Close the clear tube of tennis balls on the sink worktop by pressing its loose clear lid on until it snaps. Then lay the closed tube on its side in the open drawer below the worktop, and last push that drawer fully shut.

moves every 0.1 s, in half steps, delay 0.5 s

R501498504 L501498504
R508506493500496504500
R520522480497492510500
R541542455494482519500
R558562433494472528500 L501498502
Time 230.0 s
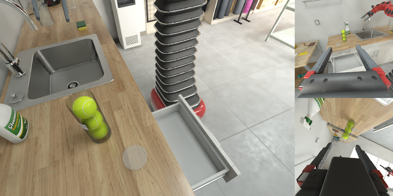C549 R414554392528547416584531546080e437538468 L617551355403515479479504598080e676527417

R575578414493462537500
R582584405494458545500
R585586404493456550500
R585580404494454552500
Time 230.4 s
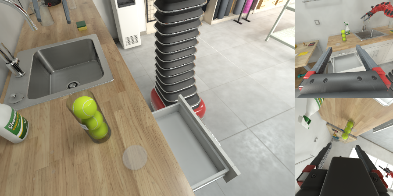C549 R418558388530547417579537549080e439541464 L617551355403515479479504598080e676527417

R584576406494454553500
R583574409494456553500
R582572411495456555500e580520389
R583570415497456555500e589520390
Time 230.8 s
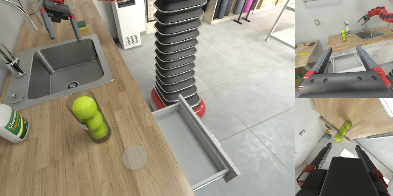C549 R429571374536551422558553562080e446550448 L616551355403515479479504598080e675527417

R582564418498456556500e591518391
R584562421498458556500
R584560423498458556500
R586558427500458556500
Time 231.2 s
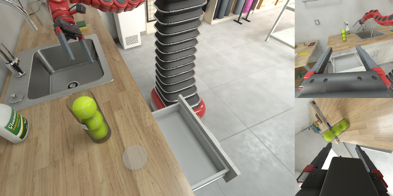C549 R444585357538561430519569570080e457555431 L617551355403515479479504598080e676527417

R585558430502458557500
R583554430502458557500
R576552429503460559500
R571550426502460557500
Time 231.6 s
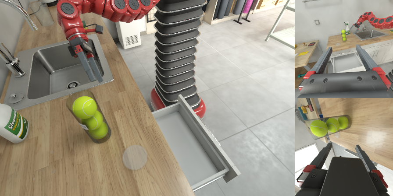C549 R455594345534570437484570570080e471558414 L617551355403515479479504598080e676527417

R562548421503460559500e591510440
R554544417504458556500
R543544411505458558500
R538544407506458555500
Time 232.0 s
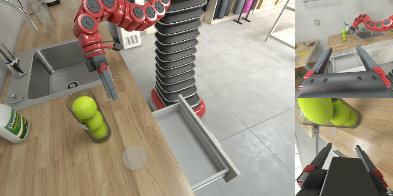C549 R469604334525580445448559562080e487562401 L617551355403515479479504598080e676527417

R531542407505460554500
R526536411506462549500
R524532427505466541500
R519524444504472533500
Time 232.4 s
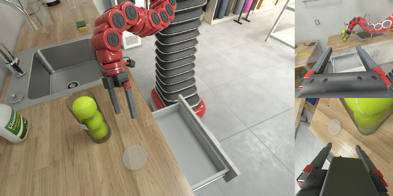C549 R479613318509587452417533545080e499563392 L617551355403515479479504598080e676526417

R518516463502480523500
R511508479
R505502490498496507500
R502502499
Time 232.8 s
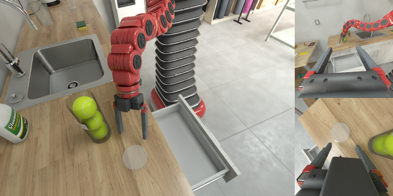C549 R483619305496590456405510529080e503560382 L617551355403515479479504598080e676526417

hold
hold
hold
hold
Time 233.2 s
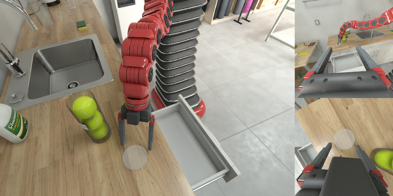C549 R485621300491590457402500520080e504558379 L617551355403515479479504598080e676526417

R500496504
R500494506
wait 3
R501500504
R502512506
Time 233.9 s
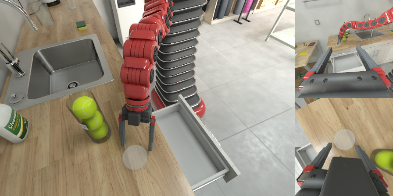C549 R485621300491589456402500520080e504558379 L617551355403515479479504598080e676526417

R501524508
R501530508
R500528504499500498500
R500518500
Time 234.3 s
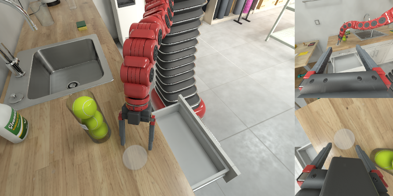C549 R485621300491589456402500520080e504558379 L617551355403515479479504598080e676526417

R498510494
R497506493
R498504490
R500504487
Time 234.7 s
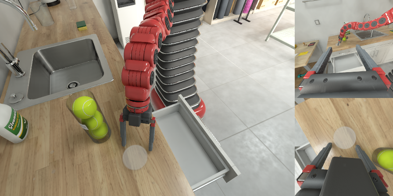C549 R485626301491590457402500520080e504561380 L617551355403515479479504598080e676526417

R498504484
R497504480500498500500e477460474
R494504485e478458476
L498498501
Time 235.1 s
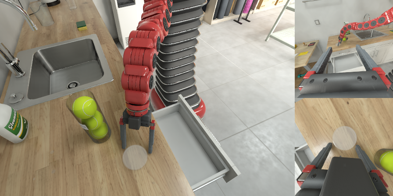C549 R485627300491590456402500520080e502560379 L617551355403515479479504598080e676526417

hold
hold
hold
hold
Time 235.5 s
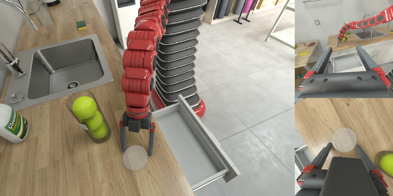C549 R485627298491590457402500520080e500555375 L617551356403515479479504598080e676527417

R499502498
R499502498498500501495
hold
hold
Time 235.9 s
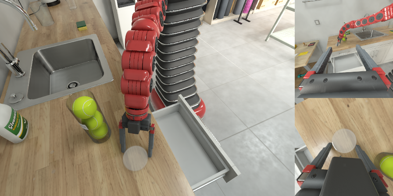C549 R485627297491590457402500520080e499553374 L617551356403515479479504598080e676527417

hold
R499502503500500500505
hold
hold
hold
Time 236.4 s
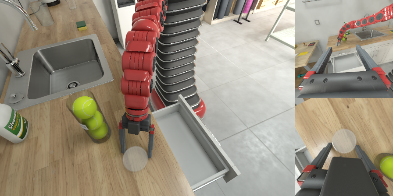C549 R485627296491589456402500520079e499553375 L617551355403515479479504598080e676526417

R497482503
R495458504498498501500
R488422509494494500500
R482394513489490500500
R475376520485488501500
R474368521484486502500
R471366519484486502500
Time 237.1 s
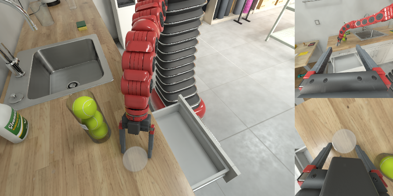C549 R484627297491589456402500520079e499553375 L617551355403515479479504598080e676526417

R467366519484484502500
R469366520483484500500
R466366523484484502500
R462368525485484501500
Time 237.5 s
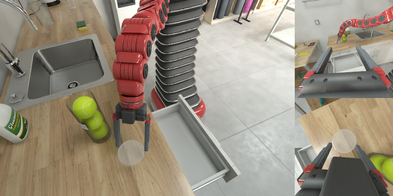C549 R481611298493587451401501515079e501554381 L617551355403515479479504598080e676526417

R454378532490482502500e443440519
R435414550503482501500e410434523
R418450565515484501500e394434531
R408482573524486502500e379430535
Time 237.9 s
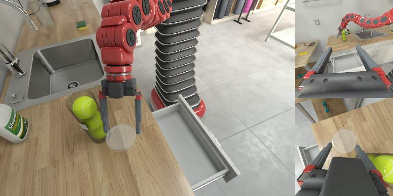C549 R476588301498581441400501505079e499548384 L617551355403515479480504598080e676526417

R410496573528486500500e378424540
R423502563524490502500e397426539
R439502555519492499500e420440532
R461502538513496500500
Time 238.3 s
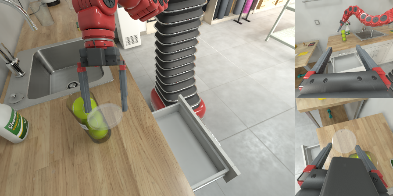C549 R467573308502580440400500496079e488539387 L617551355403515479479504598080e676526417

R479500523
hold
hold
hold
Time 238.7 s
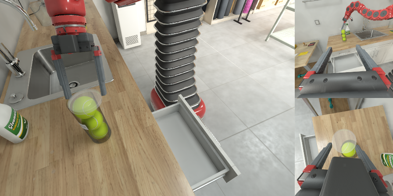C549 R455573316504587451400500490079e470528393 L617551355403515479479504598080e676526417

hold
R501496504
hold
R503496503
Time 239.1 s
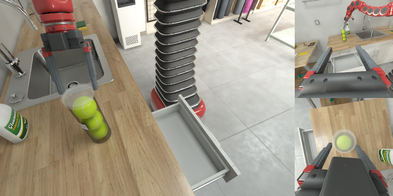C549 R451573320505589455401501489079e467525394 L617551355403515479479504598080e676526417

hold
hold
R501496504
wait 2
R501502504
R499510503
R499514503
R499516503
R501516502
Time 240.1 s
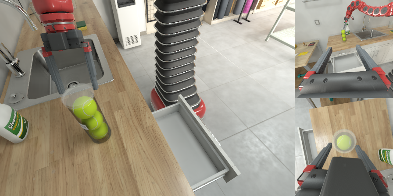C549 R451573320505589455401501489079e467526394 L617551355403515479479504598080e676526417

R501514502
R501510502
R501506504
R501502504
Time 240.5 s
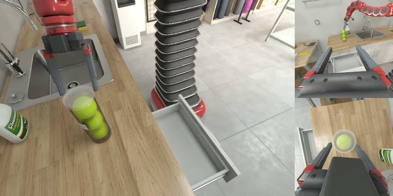C549 R451575320506589455401501489079e467527394 L617551355403515479479504598080e676526417

R501502504
hold
hold
R501500502502500499510
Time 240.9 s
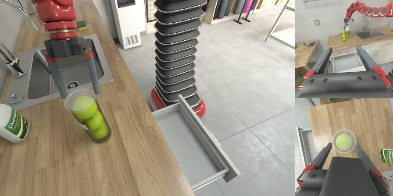C549 R450578320505589455401500489079e468528394 L617551355403515479479504598080e676526417

R501498504
R500492506501500502500
R501484508
R501474508
R502468506
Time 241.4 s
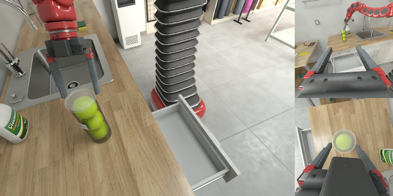C549 R451578320505589455401500489080e468529394 L617551355403515479479504598080e676527417

R501474504
hold
hold
hold
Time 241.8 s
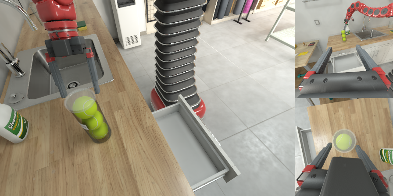C549 R450577321505589455401500489080e468528395 L617551355403515479479504598080e676526417

R503496492496498500460
R504496483491500499460
R506498476489500498460
R505500474489500498460
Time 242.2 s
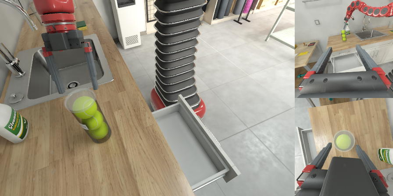C549 R450574321504589455401500489080e468526394 L617551355403515479479504598080e676526417

R503502480491500499467
R501504487
R503508497
R504512500
R503514503
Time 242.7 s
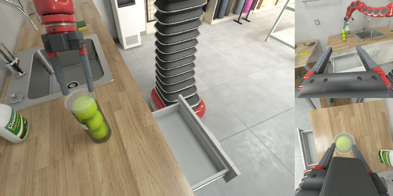C549 R451574317506587451401500489034e468528394 L617551355403515479479504598080e676526417

R503518503
R501524502
R501530502
hold
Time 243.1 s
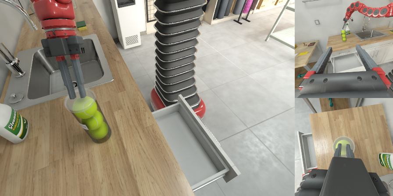C549 R451575315506586449401500489015e468529394 L617551355403515479479504598080e676526417

hold
hold
hold
R498506501504500499540
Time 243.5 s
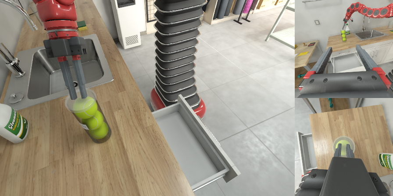C549 R452575315505585448401499489015e469530394 L617551356403515479479504598080e676527417

R501488504504500499540e496482501
R512480519500506500540e524502508
R520474537494512502540e568526515
R529474553488516502540e608550508
R529484560485520501536e632554497
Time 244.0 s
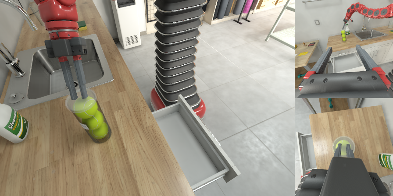C549 R452575316505585447401499489015e469531394 L617551356403515479479504598080e676527417

R528500564485522501500
R525516561487524500500
R524536557485528499500
R518552549484532502500 L499498503
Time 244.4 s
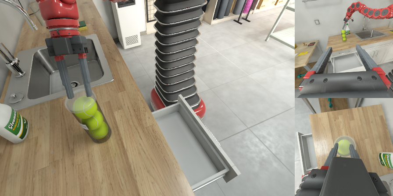C549 R453574318503584446400498492051e477534395 L616551355403515479480503598080e676526417

R512566532480534503500
R506574515479536506500
R498578501479538506500e567624526 L500498504
R494578496477538507500 L499498503
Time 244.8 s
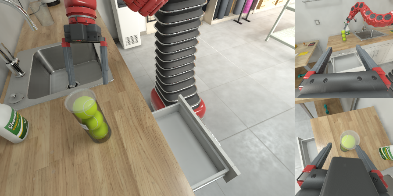C549 R458573327496579439400497503080e499541394 L617551355403515479479504598080e676526417

R493574494477536507500
R493562492477532507500e554586535
R494552496481528505500e545564528
R497538497484522504500e532550522
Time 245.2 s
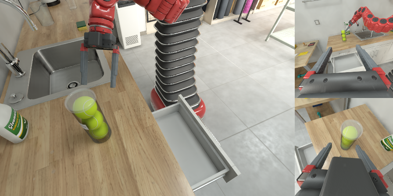C549 R460583331483571432402498522080e515552396 L617551355403515479480504598080e676526417

R499526498490514502500
R500514500
R498504501496504501500
hold
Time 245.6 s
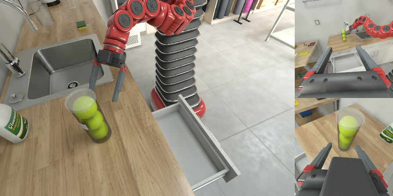C549 R458595329468562428408499540080e523568402 L617551355403515479479504598080e676526417

hold
hold
hold
hold
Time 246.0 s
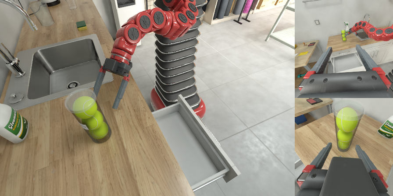C549 R458599329462558428412500547080e525572404 L617551355403515479479504598080e676526417

hold
R498500501
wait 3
R498498501
R494506496
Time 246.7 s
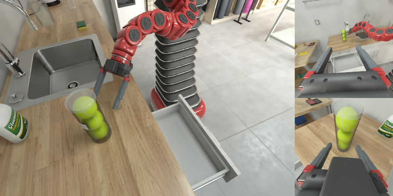C549 R458600329461557428412500548080e526572404 L617551355403515479479504598080e676526417

R488516485
R478522470
R470524454
R466520444
R465514442500500500500
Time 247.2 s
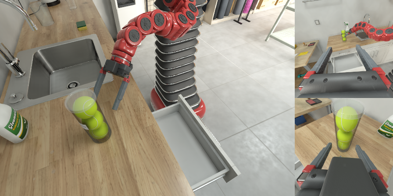C549 R458600328461557428412500548080e525572404 L617551355403515479479504598080e676526417

R469510447
R476506458
R481504471
R491502482
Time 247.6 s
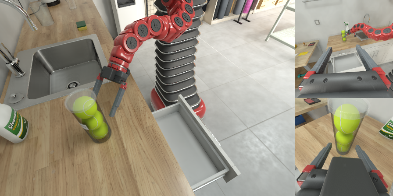C549 R454604322461557428412500548080e519574401 L617551355403515479479504598080e676526417

hold
R499496496
hold
hold
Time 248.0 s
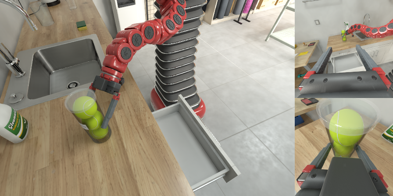C549 R449606313461558428412500548080e511573398 L617551355403515479479504598080e676526417

hold
hold
hold
R503496501
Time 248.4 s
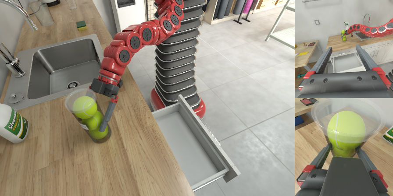C549 R449606312461557428412500548080e510573398 L617551355403515479479504598080e676526417

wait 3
R501498502500500500497
hold
R501498502500500500497
R501496502500500500497
R501496502500500500497
R501496502500500500497
R501496502500500500497
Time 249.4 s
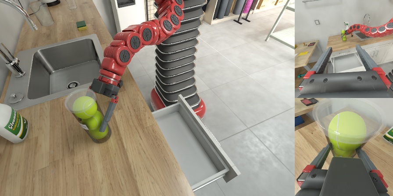C549 R449606312461557428412500548077e510573398 L617551355403515479479504598080e676526417

R499496503500500500497
R501494504
R514480508500504496497
R532464516500510489500
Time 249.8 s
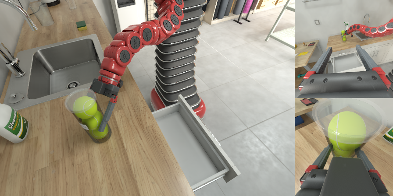C549 R449606312461558428412500548072e510573398 L617551355403515479479504598080e676526417

R567460530500520477500
R599468546500530466500
R626484557501536457500
R639494563504542454500e627474508
R644500565503544452500e618484513
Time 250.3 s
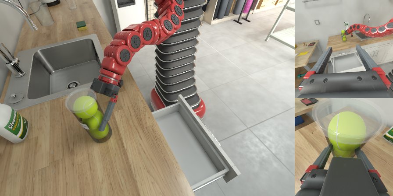C549 R451604313461559429413502549072e512572397 L616551355403515479479504598080e676526417

R648502564505544451500
R648500564502544450500
R646498565502544450500e597480525
R650500563504542449500
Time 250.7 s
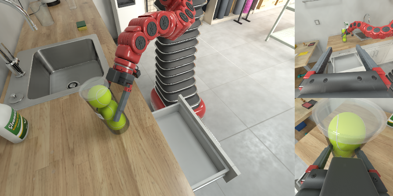C549 R472601321463568437427521565072e529567397 L617551355403515479480504598080e676526417

R645500561504544449500
R626516551504544449500
R601538541504546449500e537500518
R571562529504544447500e505518513
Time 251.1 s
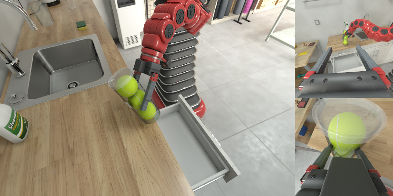C549 R492601330468577445449535578072e547563401 L617551355403515479480504598080e676526417

R552576519504544447500e482532504
R541582512504544447500e471536502
R535582508504544447500e467536504
R533582509504546447500e466536506
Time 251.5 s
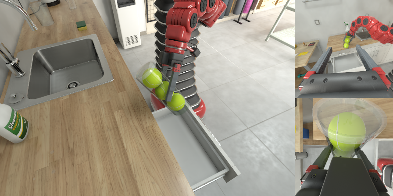C549 R513603338479585452480544588072e559560406 L617551355403515479479504598080e676526417

R536586510502544448500e467540508
R533596509502542450500e463552516
R528612506501540452500e460562519
R522630509503538456500
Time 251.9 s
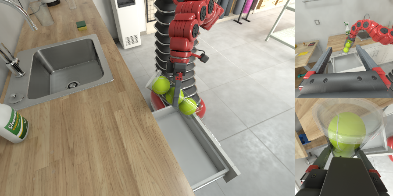C549 R522618340495591458519542589072e556566407 L617551355403515479479504598080e676526417

R521642509502534459500
R517644506500532461500
R518646508499530464500
R517644506499530464500
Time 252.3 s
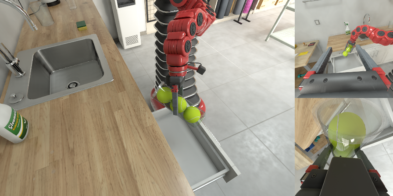C549 R526632341508591459546533583072e550573409 L617551355403515479479504598080e676526417

R515642507500530466500
R514630508499528468500
R510612509500524472500
R505586509500520478500
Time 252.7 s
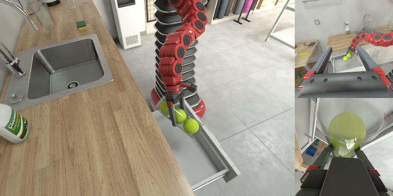C549 R530656342520588458566519573072e542585411 L617551355403515479479504598080e676526417

R502562510500514483500
R498536507
hold
hold
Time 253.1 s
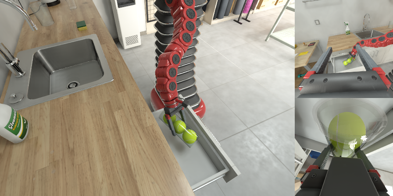C549 R533678342529584454578506562072e531596413 L617551355403515479479504598080e676526417

hold
R499496503
hold
R499500503500500500500e499504498 L500502504
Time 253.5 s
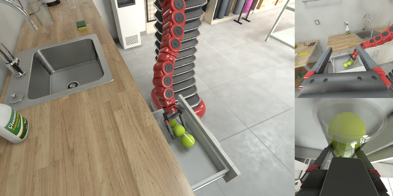C549 R533686343533582453582500557072e522599413 L617551355403515479479504598080e676526417

R501514502e501518497 L500516504e499522498
R499532503e490532497 L500534504e499538498
R501546502e494546496 L499548503e500554496
R498548501e501554497 L499550503e500558496
R498538501e506546500 L499538503
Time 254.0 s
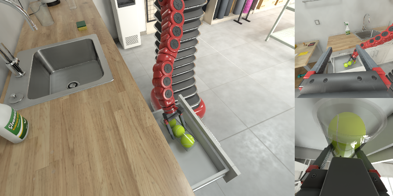C549 R533687343533582453582500557072e521599413 L617551355403515479479504598080e676527417

hold
R501506502 L500506504
R501500502
hold
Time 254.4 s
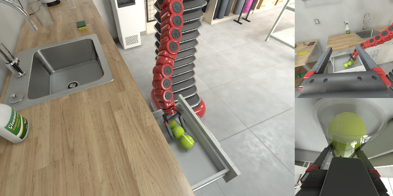C549 R533692343533582453582500557072e521605413 L617557355403515479479504598080e676533417

hold
hold
R501498502500500500508
hold
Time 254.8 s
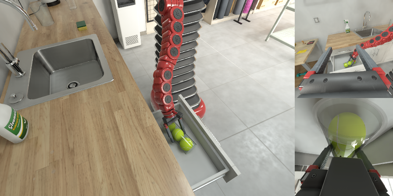C549 R533696343532582453582500557072e522609413 L617561355403515479479504598080e676536417

hold
hold
R500492500
R498470501
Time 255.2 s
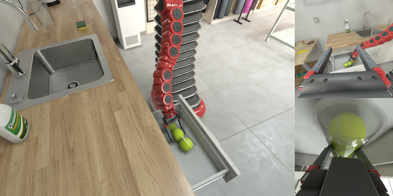C549 R533696343532582453582500557074e521609413 L617561355403515479479504598080e676536417

R498444505498500501500
R498416511499500503500e585466504
R498400522501500504500
R503388535503498507500
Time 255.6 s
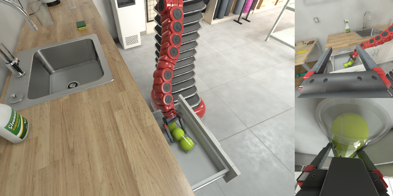C549 R533696343532582453582500557080e522609413 L617561355403515479479504598080e676536417

R506386551507496512500
R522400564510492520500
R540420577512488527500
R555448584515484535500e609450557 L499498503
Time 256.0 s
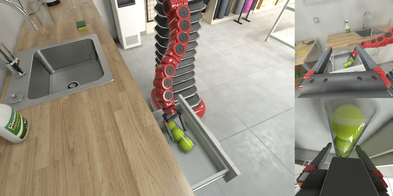C549 R533685344532582452582501557080e533605414 L617561355403515479480504598080e676537417

R567472586517482540500e604476576
R573488586518482542500e592498591
R575494581516482543500e577512597
R574492577515482546500e564518596
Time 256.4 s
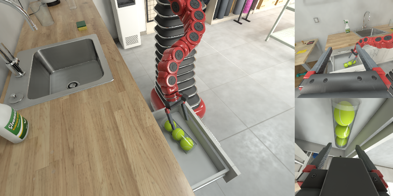C549 R536667354524587457579508561080e549594417 L617561355403515479480504598080e676537417

R574492577515480546500e558512587
R572494573515480546500
R568498573514480544500
R554520565514480544500
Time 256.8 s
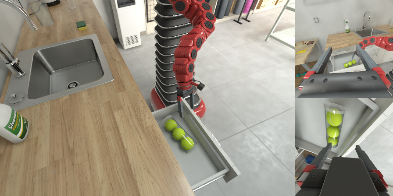C549 R546665366509594466571518569080e565591431 L617561355403515479480504598080e676537417

R538552556514480544500
R519578544514482542500
R510590537515484539500
R505584530513486534500
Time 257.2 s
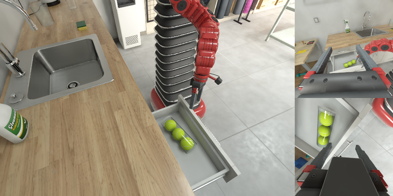C549 R558665378488596474557528578080e574592444 L617561355403515479479504598080e676537417

R500572523511488528500
R489550515507490519500
R475526501
R467508491
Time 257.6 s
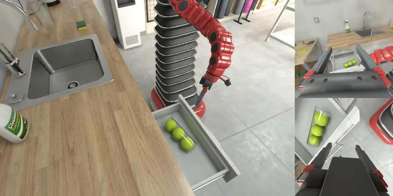C549 R563675385468592480541533585080e577599447 L617561355403515479479504598080e676537417

R466500489502500499500
R469498490
R470498490
R463498486
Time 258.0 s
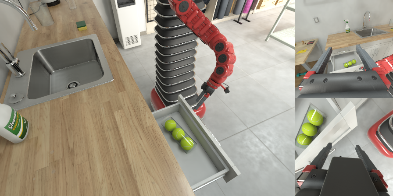C549 R561685388456588482531534589080e576605444 L617561355403515479479504598080e676537417

R452500482499500503500
R430502473497500508500
R407504462492502518500
R387506455488502526500
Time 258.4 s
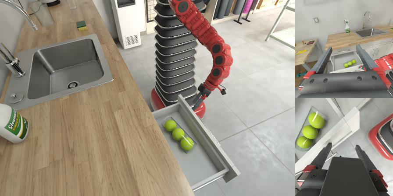C549 R557685386457588482531533589079e574605443 L617561356403515479479504598080e676537417

R372508450487502533500
R367506448486500535500
R364506446486500535500
R367506448484500536500
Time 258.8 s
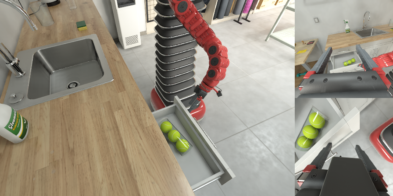C549 R547686382452586480529537588079e570608441 L617561356403515479479504598080e676537417

R367506448484500536500
R370504449486500531500
R368502449490500523500
R375500453495502515500
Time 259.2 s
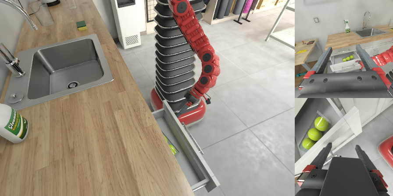C549 R526687373437573474521548585079e561614436 L617561355403515479479504598080e676537417

R383498456
R401498465
R419498473
R443498479
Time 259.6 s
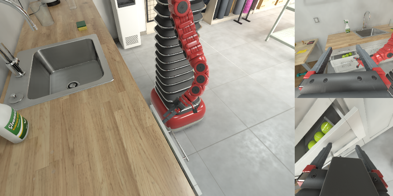C549 R505688365425559469512557581079e552618427 L617561355403515479479504598080e676537417

R465498487
R481498494
hold
hold
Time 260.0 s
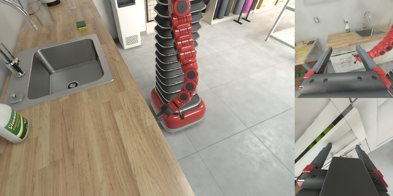C549 R491688359424557470511558581080e542618419 L617561355403515479479504598080e676537417

hold
hold
hold
hold
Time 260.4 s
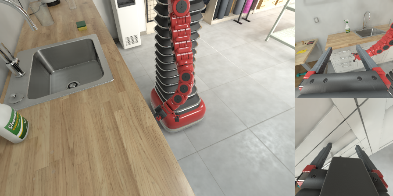C549 R486688357424557470511558581080e540617417 L617561355403515479479504598080e676537417

R499500503
hold
hold
hold
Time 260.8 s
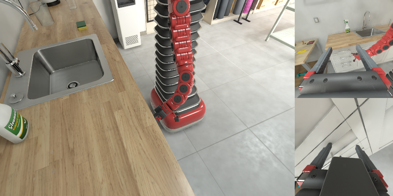C549 R486688357424557470511558581080e539617417 L617561355403515479479504598080e676537417

R514494508
R531490514
R556484524
R571476529
R576476531e553498540
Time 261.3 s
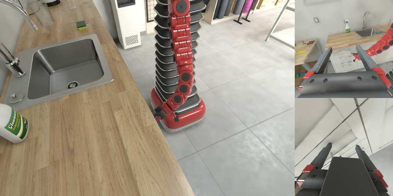C549 R486688357424557470511558581080e539617417 L617561355403515479479504598080e676537417

R570480531e550496537
R554482524e541496525
R539486517e529496515
R525492510e518496508
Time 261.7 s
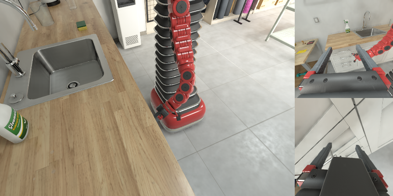C549 R492687360424557469511558581080e544618422 L617561355403515479479504598080e676537417

Re509496501
hold
hold
hold
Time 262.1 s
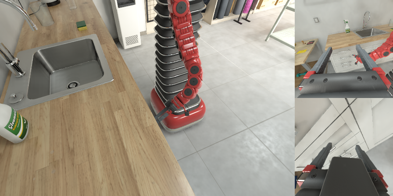C549 R503684364424558469511558581080e550618428 L617561355403515479479504598080e676537417

hold
hold
hold
hold
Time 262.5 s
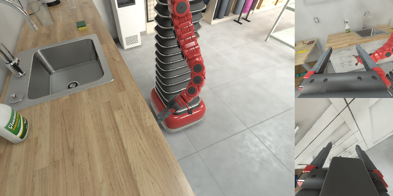C549 R505684365424557469511558581080e551617428 L617561355403515479479504598080e676537417

hold
hold
hold
hold
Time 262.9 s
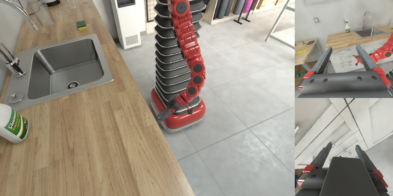C549 R505683365424557469511558581080e551617428 L617561355403515479479504598080e676537417

hold
hold
hold
hold
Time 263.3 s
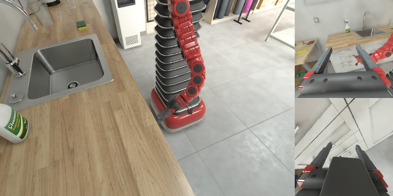C549 R505683365424557469511558581080e551617428 L617561355403515479479504598080e676537417

done
